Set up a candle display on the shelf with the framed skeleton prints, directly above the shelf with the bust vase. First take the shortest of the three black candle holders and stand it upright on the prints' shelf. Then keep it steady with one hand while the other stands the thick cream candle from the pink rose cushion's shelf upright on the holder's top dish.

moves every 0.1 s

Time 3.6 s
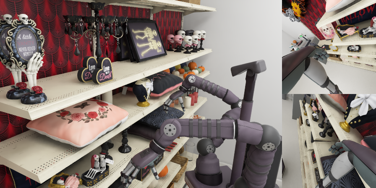C517 R565655635500600500403500477114t515476637i521609641m504609641r487610636l472611618e665635604 L503655444500600499597500523114t515524637i521391641m504391640r487390636l472389618e621607446

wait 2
Re502497500 L500501500e500495500
Re503493499 Le501490500
R500501499e505489499 Le501485499
Re506486498 Le501481499
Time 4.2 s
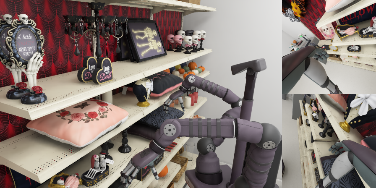C517 R565655635500600500403500477114t515476637i521609641m504609641r487610636l472611618e665633604 L503655445500600499597500523114t515524637i521391641m504391640r487390636l472389618e622605445

Re507484499 Le501478499
R501499500e507483499 Le501476499
Re506482499 Le500476499
Re506483499 L501500499e500478499
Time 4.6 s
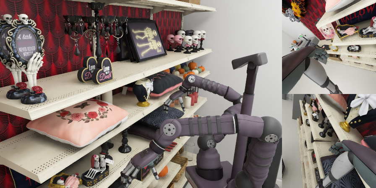C517 R565655635500600500403500477114t515476637i521609641m504609641r487610636l472611618e667627604 L503655445500600499597500523114t515524637i521391641m504391641r487390636l472389618e622597445

Re505485499 Le500480499
R500499499
Re502492499 L500499499e499490500
L500499499
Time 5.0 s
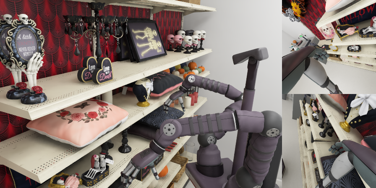C517 R565655635500600500403500477114t515476637i521609641m504609641r487610636l472611618e669623604 L503655444500600499597500523114t515524637i521391641m504391641r487390636l472389618e622592445

hold
hold
hold
L497503506504501501500t500497501i500503500m500504500r500503500l500503501
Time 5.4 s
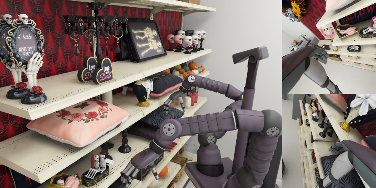C517 R565655635500600500403500477114t515476637i521609641m504609641r487610636l472611618e669622604 L503655444500600499597500523114t515524637i521391641m504391641r487390636l472389618e621591445

L493508514508501503500t500489502i500512500m500512500r500512500l501510503
L488514526514502505500i500512500m500512500r500512500l501511502
L486518536518503507500t500485501i500512500m500512500r500512500l500514501
L486519544521503508500t500487500i500512500m500512500r500512500l500511500
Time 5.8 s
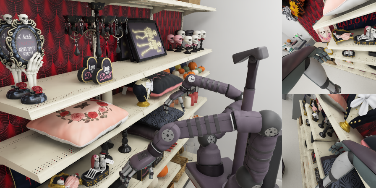C517 R565655635500600500403500477114t515476637i521609641m504609641r487610636l472611618e669622604 L500659452496599512598502521094t515512640i521404641m504403640r488403636l473402621e620592445

L487519550523503509500t500488500i500512500m500512500r500512500l500511500
L489518554524502509500t500497500i500501500m500501500r500506500l500503500
L491517557524501510500t500490501i500505500m500503500r500506500l500505500
L493516559524501509500t500497500i500504500m500504500
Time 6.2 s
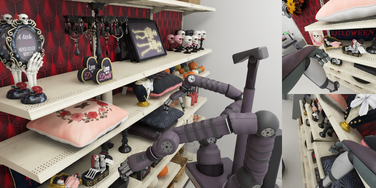C517 R565655635500600500403500477114t515476637i521609641m504609641r487610636l472611618e669622604 L495665474486590541598507519071t515498640i521413641m504412641r488415636l473412621e617592444

L494516561524501509500t500488500i500508499m500505499
L495516562524501509500t501476498i500513499m500508499
L495516562524501509500t500498500i500503500m500502500
L495516562524501509500t500510500i500497501
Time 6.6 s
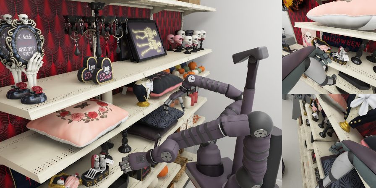C517 R565655635500600500403500477114t515476637i521609641m504609641r487610636l472611618e669622604 L493669493480576561598510520045t516482639i521424640m504420640r488417636l473414621e612593445

L494516562525501509500m500498501
L494517562525500509500e457512502
L494518563525500509500
L494518564524501509500
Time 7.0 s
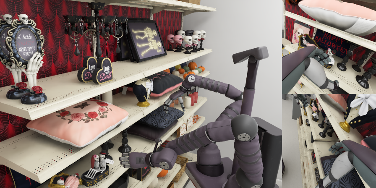C517 R565655635500600500403500477114t515476637i521609641m504609641r487610636l472611618e669622604 L491674515474554580597514522066t515498640i521418641m504418641r488417636l473414621e598597445

L494518564524501509500
L494518563524501509500
L494517564524501509500
L494517564524500509500
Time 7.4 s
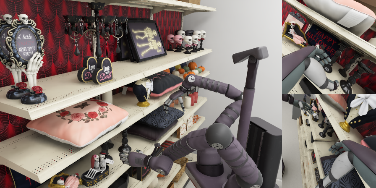C517 R565655635500600500403500477114t515476637i521609641m504609641r487610636l472611618e669622604 L489679540471524593595517525066t515498640i521418641m504418641r488417636l473414621e577607448

L493518564524500509500
L494518563524500509500
L494517560523501508500e445562535
L496514549519501507500
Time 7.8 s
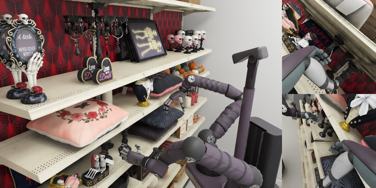C517 R565655635500600500403500477114t515476637i521609641m504609641r487610636l472611618e669622604 L487684561471496596594519529066t515498640i521418641m504418641r488417636l473414621e556626457

L498510537514501505500
L499505521508500503500
hold
hold
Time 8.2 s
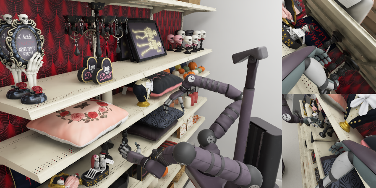C517 R565655635500600500403500477114t515476637i521609641m504609641r487610636l472611618e669623603 L486685569472486595593519531066t515498640i521418641m504418641r488417636l473414621e549637464

hold
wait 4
L501498498
hold
hold
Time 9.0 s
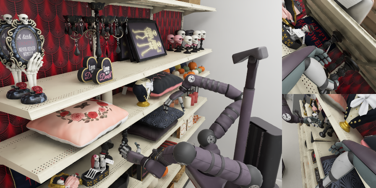C517 R565655635500600500403500477114t515476637i521609641m504609641r487610636l472611618e669622604 L486685569472486595593519531066t515498640i521418641m504418641r488417636l473414621e549637464

L501499499
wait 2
L497500507501499501500t500493500i500505500m500505500r500505500l500504500
L492501515502498501500
L487501527502498501500i500505500m500505500r500505500l500504500
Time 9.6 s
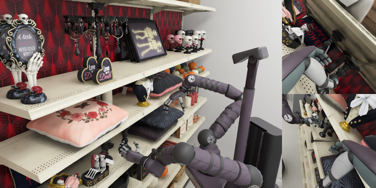C517 R565655635500600500403500477114t515476637i521609641m504609641r487610636l472611618e669622604 L485685572471485594593519532056t515493640i521422641m504422641r488421636l473418621e548638466

L484502534503497501500t500499500i500503500m500503500r500503500l500504500
L484501535
L485501532502498501500t500504500
L488500528t500497499i500504499m500502499r500501500
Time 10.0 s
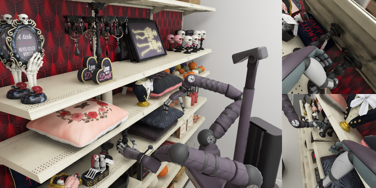C517 R565655635500600500403500477114t515476637i521609641m504609641r487610636l472611618e669622603 L479685583469482593592520535055t515494640i521424641m504424641r488423636l473421621e545644475

L490499525t500499500i500501500m500501500
L492499523t500495499i500503499m500502499
L493499519t499500500i500498500m500499500
L496500513
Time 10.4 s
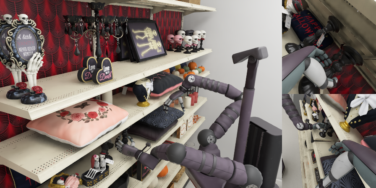C517 R565655635500600500403500477114t515476637i521609641m504609641r487610636l472611618e669623603 L476685591469482593592520535049t515490639i521426640m504425640r488424636l473421621e545648482

Lt500502500
hold
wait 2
L503498496t500497500i500505500m500504500r500505500l500505500
L505498493
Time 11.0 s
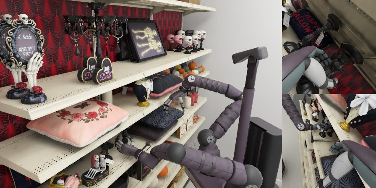C517 R565655635500600500403500477114t515476637i521609641m504609641r487610636l472611618e669623603 L476686592469482593592520535051t515491639i521425640m504425640r488425636l473422621e544648483

Lt500497500i500505500m500504500r500505500l500505500
Lt500498500i500505500m500504500r500505500l500505500
L502500498t500498500i500505500m500504500r500505500l500505500
Lt500497500i500505500m500504500r500505500l500505500
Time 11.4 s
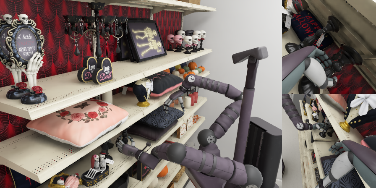C517 R565655635500600500403500477114t515476637i521609641m504609641r487610636l472611618e669622603 L477685591468482593592520535041t515488639i521432640m504431640r488432636l473429621e545648482

Lt500496500i500505500m500504500r500505500l500505500
Lt500495500i500499500m500504500r500505500l500505500
Lt500496500m500504500r500505500l500505500
Lt500496500m500504500r500505500l500506500
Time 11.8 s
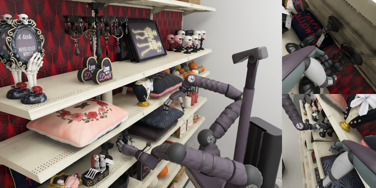C517 R565655635500600500403500477114t515476637i521609641m504609641r487610636l472611618e669622603 L477686590468482593592520535034t515484639i521434641m504435640r488437636l473435621e545648482

Lt500496500m500504500r500505500l500506500
Lt500496500m500504500r500505500l500506500
Lt499496500m500504500r500502500l500506500
Lt499501500m500504500r500500499l500506500
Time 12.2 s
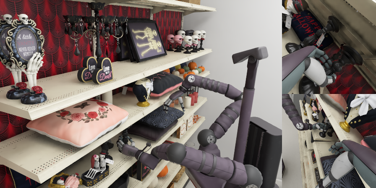C517 R565655635500600500403500477114t515476637i521609641m504609641r487610636l472611618e669622603 L477686590468482593592520535028t515480640i521432641m504441640r487442637l473443621e545648482

Lm500504500l500501500
Lm500504500l500500499
Lm500505500
Lt501492499i500503499m500501499l500497500
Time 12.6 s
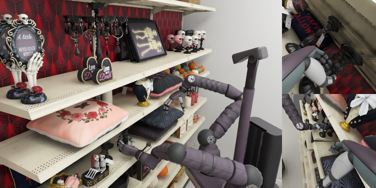C517 R565655635500600500403500477114t515476637i521609641m504609641r487610636l472611618e669622603 L477686590468482593592520535028t515482640i521432641m504445641r487442635l473444621e545648482

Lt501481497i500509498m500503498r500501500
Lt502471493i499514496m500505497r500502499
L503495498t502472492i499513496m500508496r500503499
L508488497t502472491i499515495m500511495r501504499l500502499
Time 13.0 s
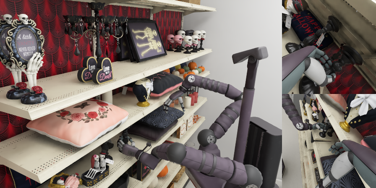C517 R565655635500600500403500477114t515476637i521609641m504609641r487610636l472611618e669623603 L477686591469482593592520535023t515477639i521435640m504443641r487441636l473441621e545648482

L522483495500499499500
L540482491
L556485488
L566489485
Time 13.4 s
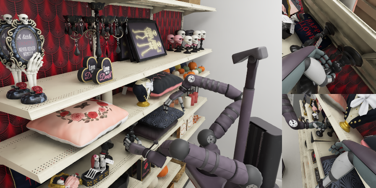C517 R565655635500600500403500477114t515476637i521609641m504609641r487610636l472611618e669622603 L490681587467483593592519536021t514477639i520435640m504445640r488442636l473442620e547641479

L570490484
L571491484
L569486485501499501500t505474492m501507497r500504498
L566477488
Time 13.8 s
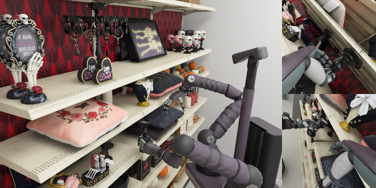C517 R565655635500600500403500477114t515476637i521609641m504609641r487610636l472611618e669622603 L513678582466483593591519537019t514476639i520436640m504447639r488444635l473442620e550634476

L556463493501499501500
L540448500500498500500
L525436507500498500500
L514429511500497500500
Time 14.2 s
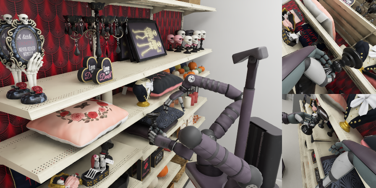C517 R565655635500600500403500477114t515476637i521609641m504609641r487610636l472611618e669622604 L525662582464483592590519539019t514476639i520436640m505447640r488444635l473442620e557623474

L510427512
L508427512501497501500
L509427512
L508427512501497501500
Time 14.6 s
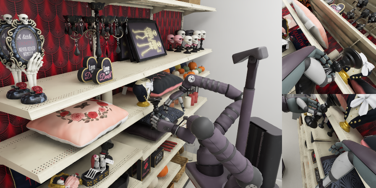C517 R565655635500600500403500477114t515476637i521609641m504609641r487610636l472611618e669622603 L528638586461482591589519542019t514476639i520436640m505447640r488444635l473442620e568610471

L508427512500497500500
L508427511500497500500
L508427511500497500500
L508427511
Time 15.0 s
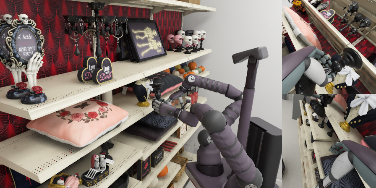C517 R565655635500600500403500477114t515476637i521609641m504609641r487610636l472611618e669622603 L530615590458482589587519545019t514476639i520436640m505447640r488444635l473442620e578602469

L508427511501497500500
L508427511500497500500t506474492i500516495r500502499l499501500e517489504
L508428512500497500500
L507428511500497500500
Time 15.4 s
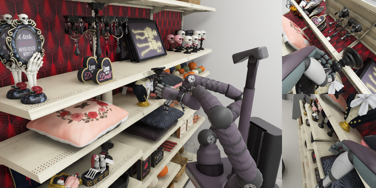C517 R565655635500600500403500477114t515476637i521609641m504609641r487610636l472611618e669622603 L532591594455483588586519548019t515476639i521436640m505447639r488444635l472443620e585598470

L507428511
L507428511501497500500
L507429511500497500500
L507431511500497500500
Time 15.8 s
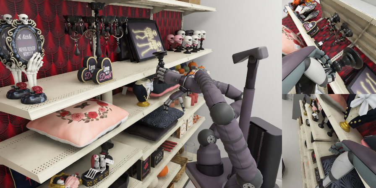C517 R565655635500600500403500477114t515476637i521609641m504609641r487610636l472611618e669622603 L535568599452483586584519551019t515476639i521436640m505447639r488444635l472443620e588596475

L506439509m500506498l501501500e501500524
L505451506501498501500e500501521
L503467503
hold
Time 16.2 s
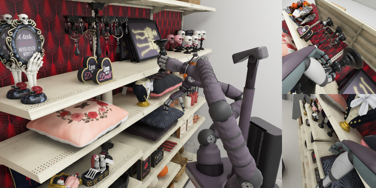C517 R565655635500600500403500477114t515476637i521609641m504609641r487610636l472611618e669622603 L536552601450482585583519553019t515476639i521436640m505447640r488444635l472443620e589596482

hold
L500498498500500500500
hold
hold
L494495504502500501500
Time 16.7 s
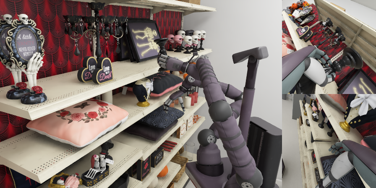C517 R565655635500600500403500477114t515476637i521609641m504609641r487610636l472611618e669622603 L536552601450482585583519553019t515476639i521436640m504447640r488444635l472443620e589596483

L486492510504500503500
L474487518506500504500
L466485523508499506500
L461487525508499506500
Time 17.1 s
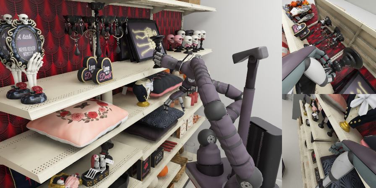C517 R565655635500600500403500477114t515476637i521609641m504609641r487610636l472611618e669622603 L528547608451474583582519554019t515476639i521436640m504447640r488444635l472443620e586598490

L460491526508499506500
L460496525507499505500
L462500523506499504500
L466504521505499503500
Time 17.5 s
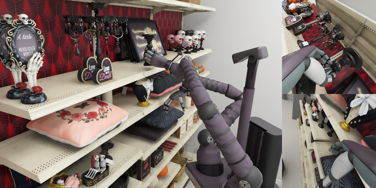C517 R565655635500600500403500477114t515476637i521609641m504609641r487610636l472611618e669622603 L514546617452465580580519557019t515476639i521436640m504447640r488444635l473443620e583605505

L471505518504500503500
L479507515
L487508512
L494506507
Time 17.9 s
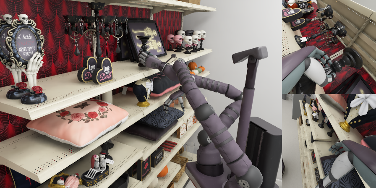C517 R565655635500600500403500477114t515476637i521609641m504609641r487610636l472611618e669622603 L508549622453462580580520557019t515476639i521436640m504447640r488444635l473443620e582611515

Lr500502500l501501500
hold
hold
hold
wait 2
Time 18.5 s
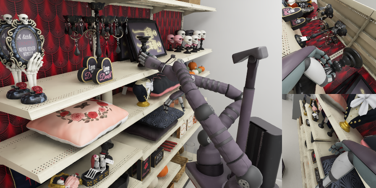C517 R565655635500600500403500477114t515476637i521609641m504609641r487610636l472611618e669622603 L507549623452462579580520557019t515476639i521436640m504447640r487445635l473443621e582612516

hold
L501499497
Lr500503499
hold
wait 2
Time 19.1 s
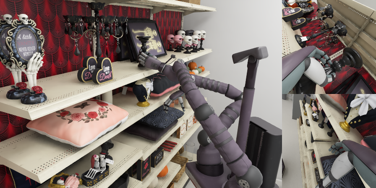C517 R565655635500600500403500477114t515476637i521609641m504609641r487610636l472611618e669622603 L507549623452462579580519557019t515476639i521436640m504447640r487445635l473443621e582611516

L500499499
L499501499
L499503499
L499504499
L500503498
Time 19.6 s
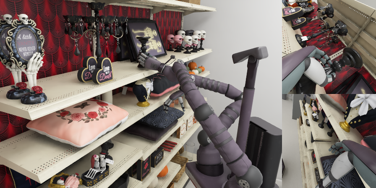C517 R565655635500600500403500477114t515476637i521609641m504609641r487610636l472611618e669622603 L507550623452462579580519557019t515476639i521436640m504447640r487445635l473443621e582612515

L502502496
L504502495
L504502493
L504501494
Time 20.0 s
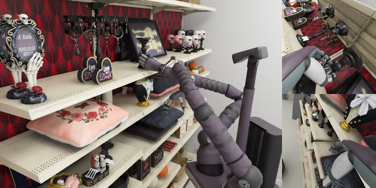C517 R565655635500600500403500477114t515476637i521609641m504609641r487610636l472611618e669622603 L507552622452462579580519557019t516476639i522436640m504447640r487445635l473443621e581611513

hold
hold
hold
hold
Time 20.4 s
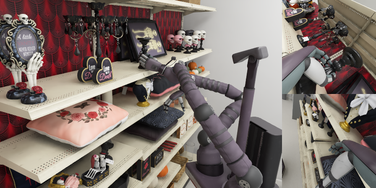C517 R565655635500600500403500477114t515476637i521609641m504609641r487610636l472611618e669622603 L508552621453462579580520557019t516476639i522436640m504447640r487445635l473443621e581610512

L500500498t503474492i498517494r501503499l499501499
L500501499
L500502499
L500503499
hold
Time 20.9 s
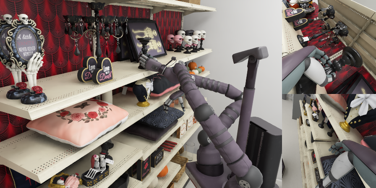C517 R565655635500600500403500477114t515476637i521609641m504609641r487610636l472611618e669622603 L508552621453462579580520557018t516475639i520436640m504447640r488446636l472444620e581610512

L500498499
hold
hold
Lt502475493i500516495r500503499l501501500
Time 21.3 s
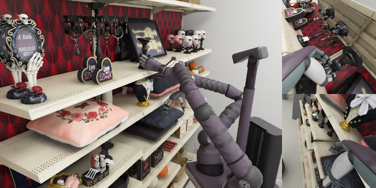C517 R565655635500600500403500477114t515476637i521609641m504609641r487610636l472611618e669622603 L508552621452462579580520557018t516475639i520436640m504447640r488446636l472444620e581610512

hold
hold
R502493492497501501500t500505502i500494500m500494500r500494500l501496502 L500499497t501481495i499512496m500504498
R503485484493503503500t500506502i500499500m500499500l501493503 Lt500493499i500504499m500501499r500501500l499500500
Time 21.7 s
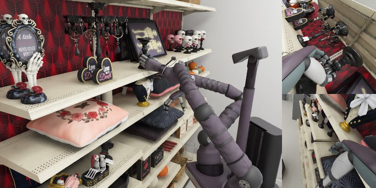C517 R565654634500600498403499477113t515478638i521606641m504607641r487607636l472609619e669622603 L508552621453462579580519557019t516476639i520436640m504447640r487446636l473444620e581610512

R505474473488505505500t500510503i500494501m500497500r500494500l500495502 Lt500501500i500499500m500499500r500499500l500499500
R507467464484507506500t500503501i500496500m500495500r500496500l500494501 Lt500503500i500497500m500497500r500496500l500496500
R508461458481508507500t500504500i500496500m500495500r500495500 Lt501504499i500495500m500495500r500495500l500494500
R509459455479509508500i500497499m500495500r500495500 Lt500514500i500483500m500480500r501485500l500484501
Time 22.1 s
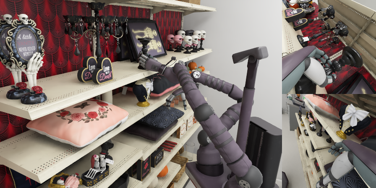C517 R567645624493598484402490485103t515484640i521602641m504602641r488601636l472602621e672624600 L508552621452462579580520557025t515479639i520433640m504444640r487442636l473440620e581610512

R509458454478509508500i500496500m500495500 Lt500514500i500487501m500481500r501488500
R509458454478509508500t500501500i500499500m500499500 Lt499509500i500494500r500488500l500489500
R509459454478509508500t500515502i500492501m500496500 L501500498498501498500i500504500r499492500l500493499
R508460454479508508500t500501500i500499500m500499500 L501499497497503497500
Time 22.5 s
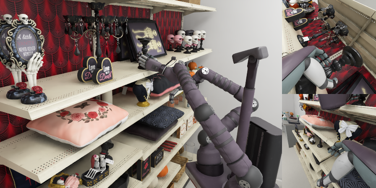C517 R569630606479589460403477501089t515493641i521596641m504598641r488598636l472601621e677627593 L508552621452463580580519556051t515491639i521424640m504426640r487426636l473424620e581610512

R506461454479509508500t500508501i500495500m500497500 L501498496495504496500r500497500l500497500
R504463455479509508500t500492498i500502499m499500500 L502497495494506496500
R497468457479510508500m500501500e512512479 L502497495493506496500
R490474459479510508500m500501500e511513484 L502497495493506496500
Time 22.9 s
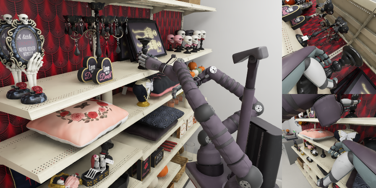C517 R569617590466575444406470517094t515488640i521597640m504598641r488598636l472601621e681630584 L509552620456471585584519550051t515491639i521425640m504426640r488425636l473422621e580609508

R480481462479511508500i500501500e509514492 L502498496493506496500
R472488466480511508500e507511496 L502498496493506496500
R463495469480512508500e504507498 L501497495494506496500
R456501472481513508500e501500498 L501497495495505496500
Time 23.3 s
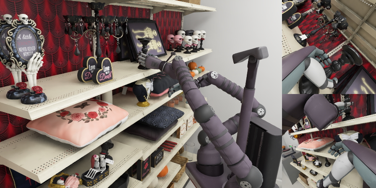C517 R560612580454560434411468534096t515487639i521597640m504598641r488598636l472601621e684634582 L509552620460479589588519544051t515491639i521425640m504426640r488425636l473422621e578608504

R448506474481514508500e496491497 L501498496
R443509475481514508500e490482497 L501499497498502499500
R440512476481514508500e484472495
R439513476481514508500e477462490
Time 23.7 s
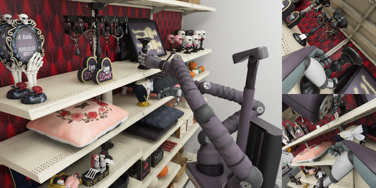C517 R538614571437537432422471556096t515487639i521597640m504598641r488598636l472601621e681629581 L510552620462483591590518541051t515491639i521425640m504426640r488425636l473422621e578608503

R439514476482515507500e468453485
R439514476482515507500e459446482
R439513476482515507500e448442482
R439513477481515508500e437441483 L500499499
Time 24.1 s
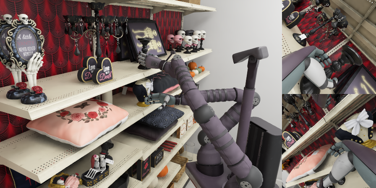C517 R517617564424518438435478573096t515487639i521597640m504598641r488598636l472601621e669612576 L510552619462483591590518540051t515491639i521425640m504426640r488425636l473422621e578608503

R439513482482516507500e428443484
R441511488484517507500
R445507501488519506500
R449504514492522504500
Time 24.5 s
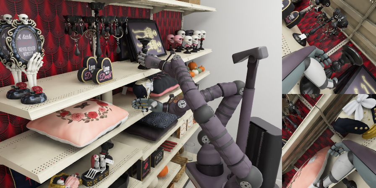C517 R497620562412502452452488587096t515487639i521597640m504598641r488598636l472601621e644595571 L509552620462483591590518540051t515491639i521425640m504426640r488425636l473422621e578608503

R455501526495523503500
R459499534498524501500
R461498538499524501500
R462497540500524500500
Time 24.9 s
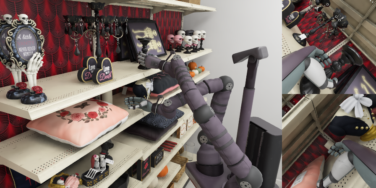C517 R482620575402500478478490597096t515487639i521597640m504598641r488598636l472601621e624588570 L509552620462483591590518541051t515491639i521425640m504426640r488425636l473422621e578608503

R463497539500524500500e440494522
R465497537500522500500
R471497530500518500500
R479497522500514500500
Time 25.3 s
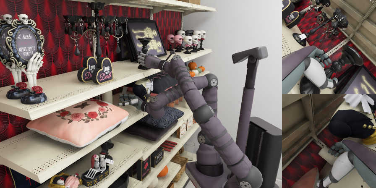C517 R471620587400500500500490599096t515487639i521597640m504598641r488598636l472601621e605586579 L509552620462483591590518541051t515491639i521425640m504426640r488425636l473422621e578608503

R489497513
R496498505500504501500
hold
hold
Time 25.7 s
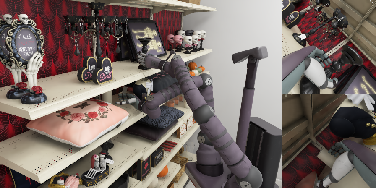C517 R468619591400500507507490599096t515487639i521597640m504598641r488598636l472601621e598588585 L509552619462483591590518540051t515491639i521425640m504426640r488425636l473422621e578608503

R502499499
hold
hold
hold
R503498498 L503499499
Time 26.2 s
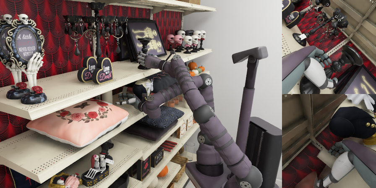C517 R468619591400500507507490599096t515487639i521597640m504598641r488598636l472601621e598588585 L509552619462483591590518540051t515491639i521425640m504426640r488425636l473422621e578608503

hold
R503497498
hold
R502498499
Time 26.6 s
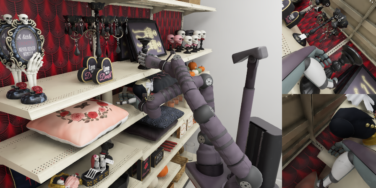C517 R468619591400500507507490599096t515487639i521597640m504598641r488598636l472601621e599588585 L509552620462483591590518540051t515491639i521425640m504426640r488425636l473422621e578608503

hold
hold
R497499508500503500500t500505500i500495500m500495500r500495500l500496500 Lt500498500i500504500m500504500r500505500l500505500
R492500517500505499500
R485500529499509499500t500503500i500499500m500499500l500496499 Li500504500m500504500r500505500l500505500
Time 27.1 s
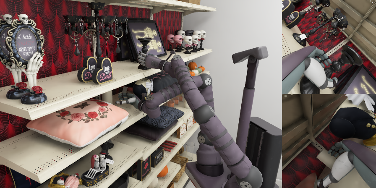C517 R467619593400500510510490599088t516491639i521594640m504594641r488594636l473598621e597588587 L510552619462483591590518540046t515490639i521428640m504428640r488428636l473426621e578608503

R480501537499511499500t499501500i500499500m500498500 Lt500497500i500504500m500504500r500505500l500505500
R477501539499511499500 Li500504500m500504500r500505500l500505500
R476501536499510500500m500498500 Li500504500m500504500r500505500l500505500
R475500527499508500500 Lt500496500i500499500m500504500r500505500l500505500
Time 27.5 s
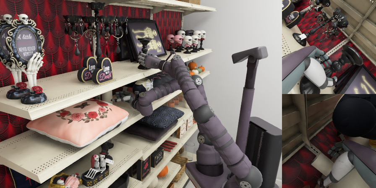C517 R460620606402502521521491597086t515492639i521593640m504593641r488593636l473596620e586594600 L509552620462483591590518541039t515487639i521432640m504433640r488434636l473431621e578608503

R475500518500506500500e464527533 Lt500496500m500504500r500505500l500505500
R475500511500504500500e467525526 Lt500495500m500504500r500505500l500505500
R478500507e472521519 Lt500496500m500504500r500505500l500505500
R486499504 Lt500496500m500504500r500500499l500505500
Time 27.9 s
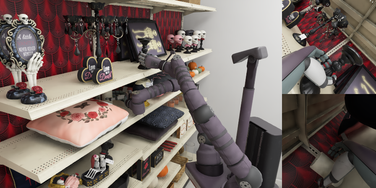C517 R452620612404502527526491596086t515492639i521593640m504593641r488593636l473596620e575602609 L509552620462483591590518541034t515483639i521431640m505437640r487438636l473437621e578608503

R494498501 Lt500496500m499504500r500499499l500505500
Lt500496500m499504500l500505500
Lt500496500m499500500l500505500
R501499499 Lt500496500m500499500l500505500
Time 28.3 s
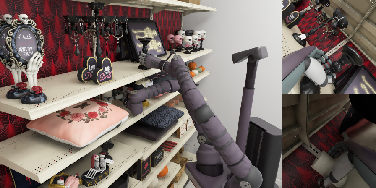C517 R450620613404502527527491596086t515492639i521593640m504593641r488593636l473596620e574603610 L510552620462483591590518540028t515478639i521431640m504441641r487438635l473443621e578608503

L502499499t500499500i500501500m501501499l500494500
R499499500t500506500i500495500m500495500r500495500l500494500 Lt500496499i500502499m501503499
R496499502
R495499502t500506500i500495500m500495500r500495500l500494500 Lt500497500i500501500m500502500l500499500
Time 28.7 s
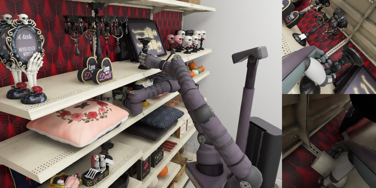C517 R449620613404502527527491596078t515496639i521589640m504589641r488590636l473591620e573604611 L510552620462483591590518540026t515477639i521432639m504441640r487438635l473438621e578608503

Rt500505500i500495500m500495500r500495500l500494500
Rt500504500i500495500m500495500r500495500l500494500
Rt500504500i500495500m500495500r500495500l500494500 Lt500496499i500501500m500503499
Rt500503500i500495500m500495500r500495500l500494500
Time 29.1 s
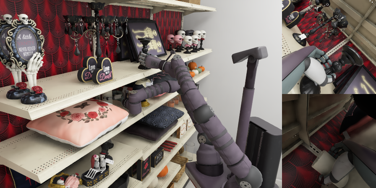C517 R448620614404502527527491596067t515501639i521583640m504583641r488584636l473584620e572604611 L510552620462483591590518540026t515477640i520432640m504441641r487438635l473439621e578608503

Rt500503500i500495500m500495500r500495500l500494500 Lt501496499
Rt500498500i500501500m500495500r500495500l500494500
Rt500504501i500498500m500499500r500496500l500499500
Rt501515500i500493499m500497499
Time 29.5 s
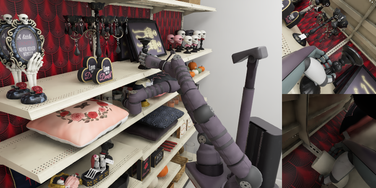C517 R448620614404502527527491596065t515501639i521582641m504580641r488579636l473578620e572604611 L510552620462483591590518540025t515477639i520433640m504441641r487438635l473439621e578608503

Rt501527498i500487498m500495498r500497499
Rt501528497i500487498m500494498r500497499
R502499500t501528496i499484497m500491498r500496499l500498500
Rt501526497
hold
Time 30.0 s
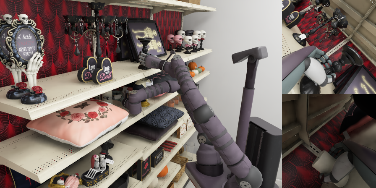C517 R448620614404502527527491596060t515505640i521581640m504580640r487578636l473578620e572604611 L510552620462483591590518540025t515477639i520433640m504441641r487438635l473439621e578608503

hold
Ri500485498
hold
Re500499497
Re501496494
Re502494491
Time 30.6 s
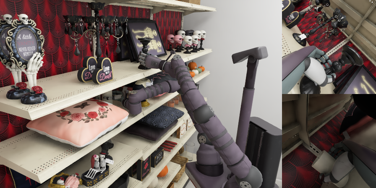C517 R448620614404502527527491596059t516505640i521580640m504579640r487578636l473577620e572604610 L510552620462483591590518540025t515477639i520433640m504441641r487438635l473439621e578608503

R503496497e505491488
R508490493500498500500e512487486
R518487485500496501500
R531487472500491501500
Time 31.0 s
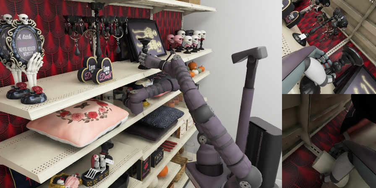C517 R450618611403502524524491597059t514505640i521580640m504579640r487578636l473577620e576600606 L509552620462483591590518540025t515477639i520433640m504441641r487438635l473439621e578608503

R543491461500488501500
R549496454500485500500
R552499452500484500500
R552501452500484499500
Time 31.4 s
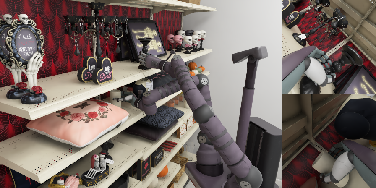C517 R465617596400501508507491599059t514505640i521580640m504579640r487578636l473577620e595589591 L510552620462483591590518540025t515477639i520433640m504441641r487438635l473439621e578608503

R553501452500485499500
R553500452500485499500
R553499452500485500500
R552499452500484500500
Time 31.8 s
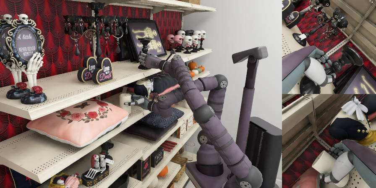C517 R482618578401501490490491599059t514505640i521580640m504579640r487578636l473577620e617587575 L510552620462483591590518540025t515477639i520433640m504441641r487438635l473439621e578608503

R552499454500485500500e568515478
R554499457500486500500e570521483
R557496470500490500500e573528485
R560492493500498500500e574534487
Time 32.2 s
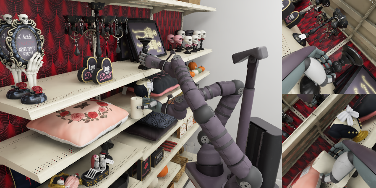C517 R500618565403501476476491597059t514505640i521580640m504579640r487578636l473577620e640593568 L510552620462483591590518540025t515477639i520433640m504441641r487438635l473439621e578608503

R559488517500506500500e571539490
R556486534500513500500e562540502
R552485542500516500500e549537524
R550485546500517500500e540535536
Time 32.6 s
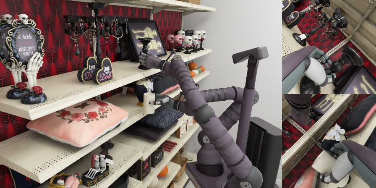C517 R518613576401501489489491599059t514505640i521580640m504579640r487578636l473577620e662606567 L510552620462483591590518540025t515477639i520433640m504441641r487438635l473439621e578608503

R549485547500517499500e536535532
R549485547500518499500e532535530
R549485547500518499500e529536522
R549485547500518500500e527536515
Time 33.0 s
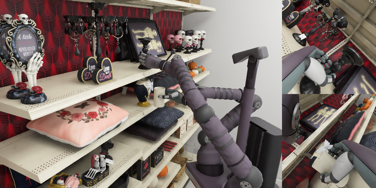C517 R535609592400501508508492599059t514505640i521580640m504579640r487578636l473577620e673618578 L510552620462483591590519540025t515477639i520433640m504441641r487438635l473439621e578608503

R547482548501518500500e522533518
R545476547501517500500e517528515
R538466544501515500500e510518512
R528454539500511500500
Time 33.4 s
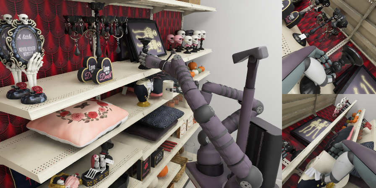C517 R549601609403501525525491596059t514505640i521580640m504579640r487578636l473577620e680628583 L510552620462483591590519540025t515477639i520433640m504441641r487438635l473439621e578608503

R516443531500507500500
R504435522500502500500
R495431515500499500500
R489429510501496500500t503527497
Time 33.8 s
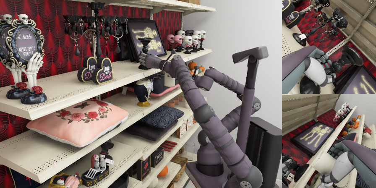C517 R551580617404502528528492596059t514505640i521580640m504579640r487578636l473577620e677624586 L510552620462483591590519540025t515477639i520433640m504441641r487438635l473439621e578608503

R486428508500495501500
R485428507501495501500
R486428507500495501500
R486429507501495501500
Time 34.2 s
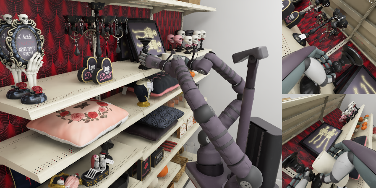C517 R546557620402502522522492597059t514505640i521580640m504579640r487578636l473577620e667614592 L510552620462483591590518540025t515477639i520433640m504441641r487438635l473439621e578608503

R486429507500494501500
R486429506500494501500
R486428506500494501500
R486428506501494501500
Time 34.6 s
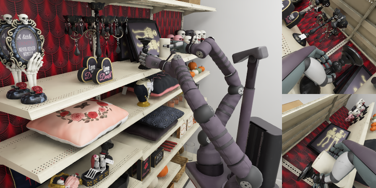C517 R541534622401503515515492599059t514505640i521580640m504579640r487578636l473577620e653605596 L510552620462483591590518541025t515477639i520433640m504441641r487438635l473439621e578608503

R486429507501495502500
R486431507501495502500
R488438506500496502500
R491450504500496502500
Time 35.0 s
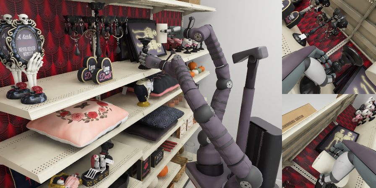C517 R535513624400503509509491599059t514505640i521580640m504579640r487578636l473577620e634595598 L510552620462483591590518540025t515477639i520433640m504441641r487438635l473439621e578608503

R495465503
R499480501
R501491500500500501500
hold
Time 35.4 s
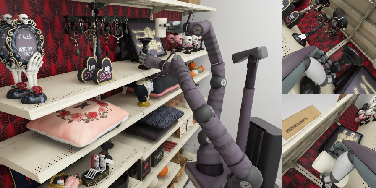C517 R534506625400502508508491599059t514505640i521580640m504579640r487578636l473577620e624592597 L510552620462483591590518540025t515477639i520433640m504441641r487438635l473439621e578608503

Rt504527496i499485497m501493499r501497500
hold
R500498498
R492498497500499501500
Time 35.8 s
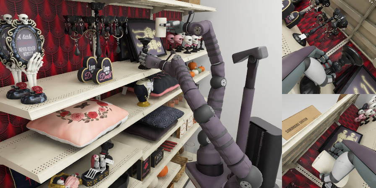C517 R534506625400502508508491599059t516505640i520580640m504579641r488578636l473577620e624592597 L510552620462483591590518540025t515477639i520433640m504441641r487438635l473439621e578608503

R480497495
R465497493499497500500
R455496491499497500500
R453497491499497500500
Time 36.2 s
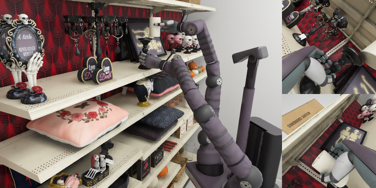C517 R523506623400502505505492600059t516505640i520580640m504579641r488578636l473577620e617591597 L510552620462483591590518540025t515477639i520433640m504441641r487438635l473439621e578608503

R458498491t502526496
R467500492
R475501494500499500500
R485501496
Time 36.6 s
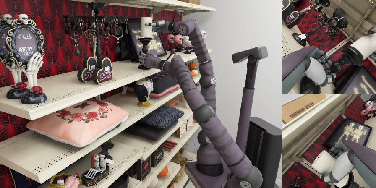C517 R512506621400502504503493600059t516506640i520580640m504579641r488578636l473577620e606590595 L510552620462483591590518540025t515477639i520433640m504441641r487438635l473439621e578608503

hold
R499499498
R502498498
Rt501525496
hold
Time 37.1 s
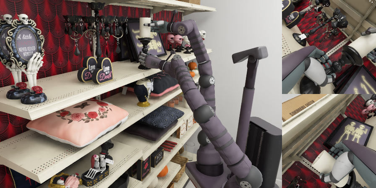C517 R510506621400502503503493600059t515506640i520580640m504579641r488578636l473577620e605590595 L510552620462483591590518540025t515477639i520433640m504441641r487438635l473439621e578608503

R502499498
R503501497502500500500
R504503497503500500500
R504505497503500500500
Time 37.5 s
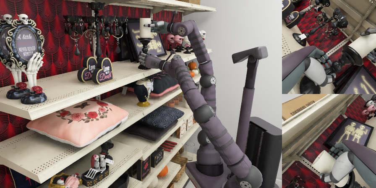C517 R510507621400502503503491600059t515506640i520580640m504579641r488578636l473577620e607590596 L510552620462483591590518540025t515477639i520433640m504441641r487438635l473439621e578608503

R503506498
R502506498e514501500
R502506498e513501499
R502506499e512501499
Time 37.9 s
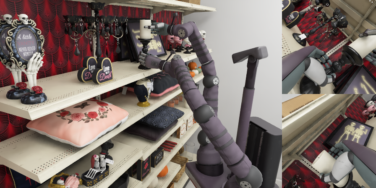C517 R510509621400502503503490599059t516506640i520580640m504579641r488578636l473577620e612590596 L510552620462483591590518540025t515477639i520433640m504441641r487438635l473439621e578608503

R502505498e509502501
R502498499
R501497500t498525496
hold
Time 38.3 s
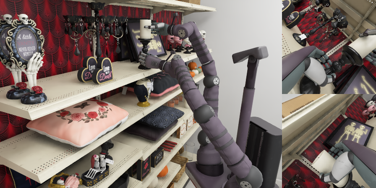C517 R510509620400502503503490599059t516506640i521580640m504579641r488578636l473577620e612590596 L510552620462483591590518541025t515477639i520433640m504441641r487438635l473439621e578608503

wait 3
Rt499514499i500491499m500495499r500498500
Rt500501500i500499500m500499500r500499500
Rt500498500i500502500m500502500r500502500l500502500
Rt500497500i500504500m500504500r500504500l500505500
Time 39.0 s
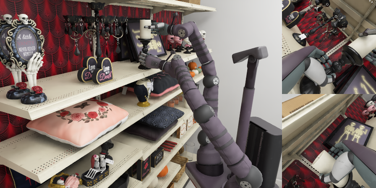C517 R510509621400502503503490599063t516503640i521582641m504580641r488579636l473578620e612590596 L510552620462483591590518540025t515477639i520433640m504441641r487438635l473439621e578608503

Rt500491500i500509500m500509500r500509500l500514500
Rt499485499i500515499m500514499r500514500l500517500
Rt499488500i500509500m500510500
Rt499495500i500502500m500504500
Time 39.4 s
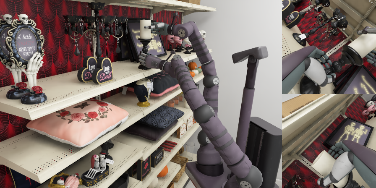C517 R510509621400502503503490599090t515490640i521595640m504594640r488592636l473595620e612590596 L510552620462483591590518540025t515477639i520433640m504441641r487438635l473439621e578608503

Rt500501500
hold
R505499499
R513499499
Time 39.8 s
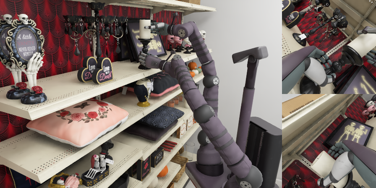C517 R510509621400502503503490599087t515491640i521593641m504593641r488594636l473596620e612590596 L510552620462483591590518540025t515477639i520433640m504441641r487438635l473439621e578608503

R523499498
R533499497
R540501495
R546504493
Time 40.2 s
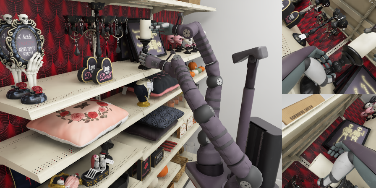C517 R519509620400502503503490599087t515491640i521593641m504593641r488594636l473596620e619591596 L510552620462483591590518540025t515477639i520433640m504441641r487438635l473439621e578608503

R548508490
R547510489
R541511488
R533509490
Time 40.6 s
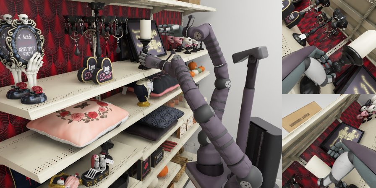C517 R534512617400502503503490599087t515491640i521593641m504593641r488594636l473596620e633595597 L510552620462483591590519540025t515477639i520433640m504441641r487438635l473439621e578608503

R523507492
hold
hold
hold
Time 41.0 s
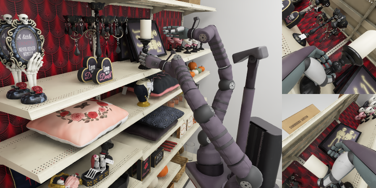C517 R540514615400502503503490599087t515491640i521593641m504593641r488594636l473596620e638597598 L510552620462483591590518540025t515477639i520433640m504441641r487438635l473439621e578608503

hold
R501499498
hold
hold
R500499498
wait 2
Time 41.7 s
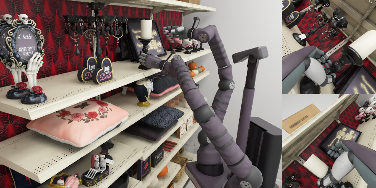C517 R539514615400502503503490599087t515491640i521593641m504593641r488594636l473596620e637596598 L510552620462483591590518540025t515477639i520433640m504441641r487438635l473439621e578608503

L501499497t501498500m500502499
R501499498 L502499496t500499500m500501500
Lt500502500i500498500m500498500r500498500l500498500
L503499494t500504500i500495500m500496500r500495500l500495500
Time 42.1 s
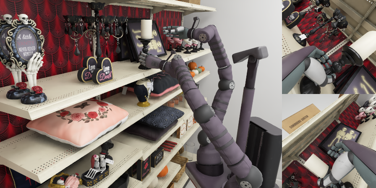C517 R539514615400502503503490599087t515491640i521593641m504593641r488594636l473596620e637596598 L510552619462483591590518540027t515478640i520432640m504441641r487437635l473439621e578607502

L505499489t500510500i500490501m500486500r500490500l500487500
L508499482t500521500i500479501m500476500r500480500l500477500
L512498474i500485500r500482500
L516498468i500494500r500488500l500487499
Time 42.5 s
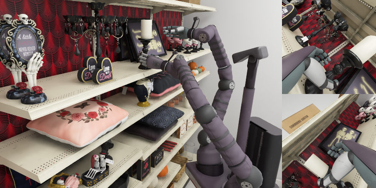C517 R539514615400502503503490599087t515491640i521593641m504593641r488594636l473596620e637596598 L512551613462482591589518541068t515498640i521413641m504417641r487417636l473415621e578605496

L522498464
L526499462l500498500
L528500463
L528501466
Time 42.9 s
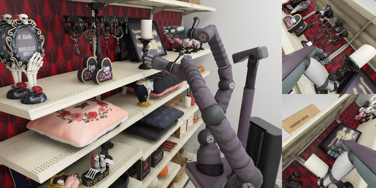C517 R539514615400502503503490599087t515491640i521593641m504593641r488594636l473596620e637596598 L519551603462482591589518541070t515500640i520415641m504416641r487415636l473412621e581600481

L524501473
L518501479
L511500487
hold
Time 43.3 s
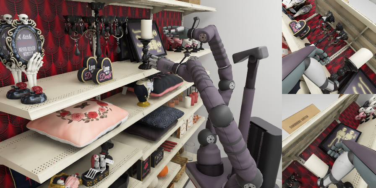C517 R539514615400502503503490599087t515491640i521593641m504593641r488594636l473596620e637596598 L526552595462483591590518541070t515500640i520415641m504416641r487415636l473412621e586597472

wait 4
L500499498
L499499498
hold
hold
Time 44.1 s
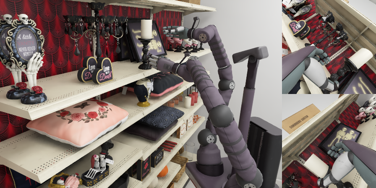C517 R539514615400502503503490599087t515491640i521593641m504593641r488594636l473596620e637596598 L526552595462483591590518540070t515500640i520415641m504416641r487415636l473412621e586597472

hold
hold
hold
hold
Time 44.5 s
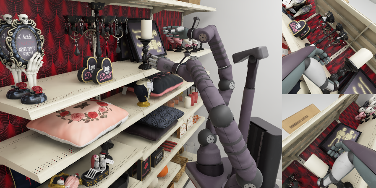C517 R539514615400502503503490599087t515491640i521593641m504593641r488594636l473596620e637596598 L526552595462483591590518540070t515500640i520415641m504416641r487415636l473412621e586597472

hold
hold
hold
hold
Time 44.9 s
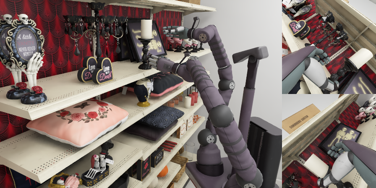C517 R539514615400502503503490599087t515491640i521593641m504593641r488594636l473596620e637596598 L526552595462483591590518540070t515500640i520415641m504416641r487415636l473412621e586597472

done
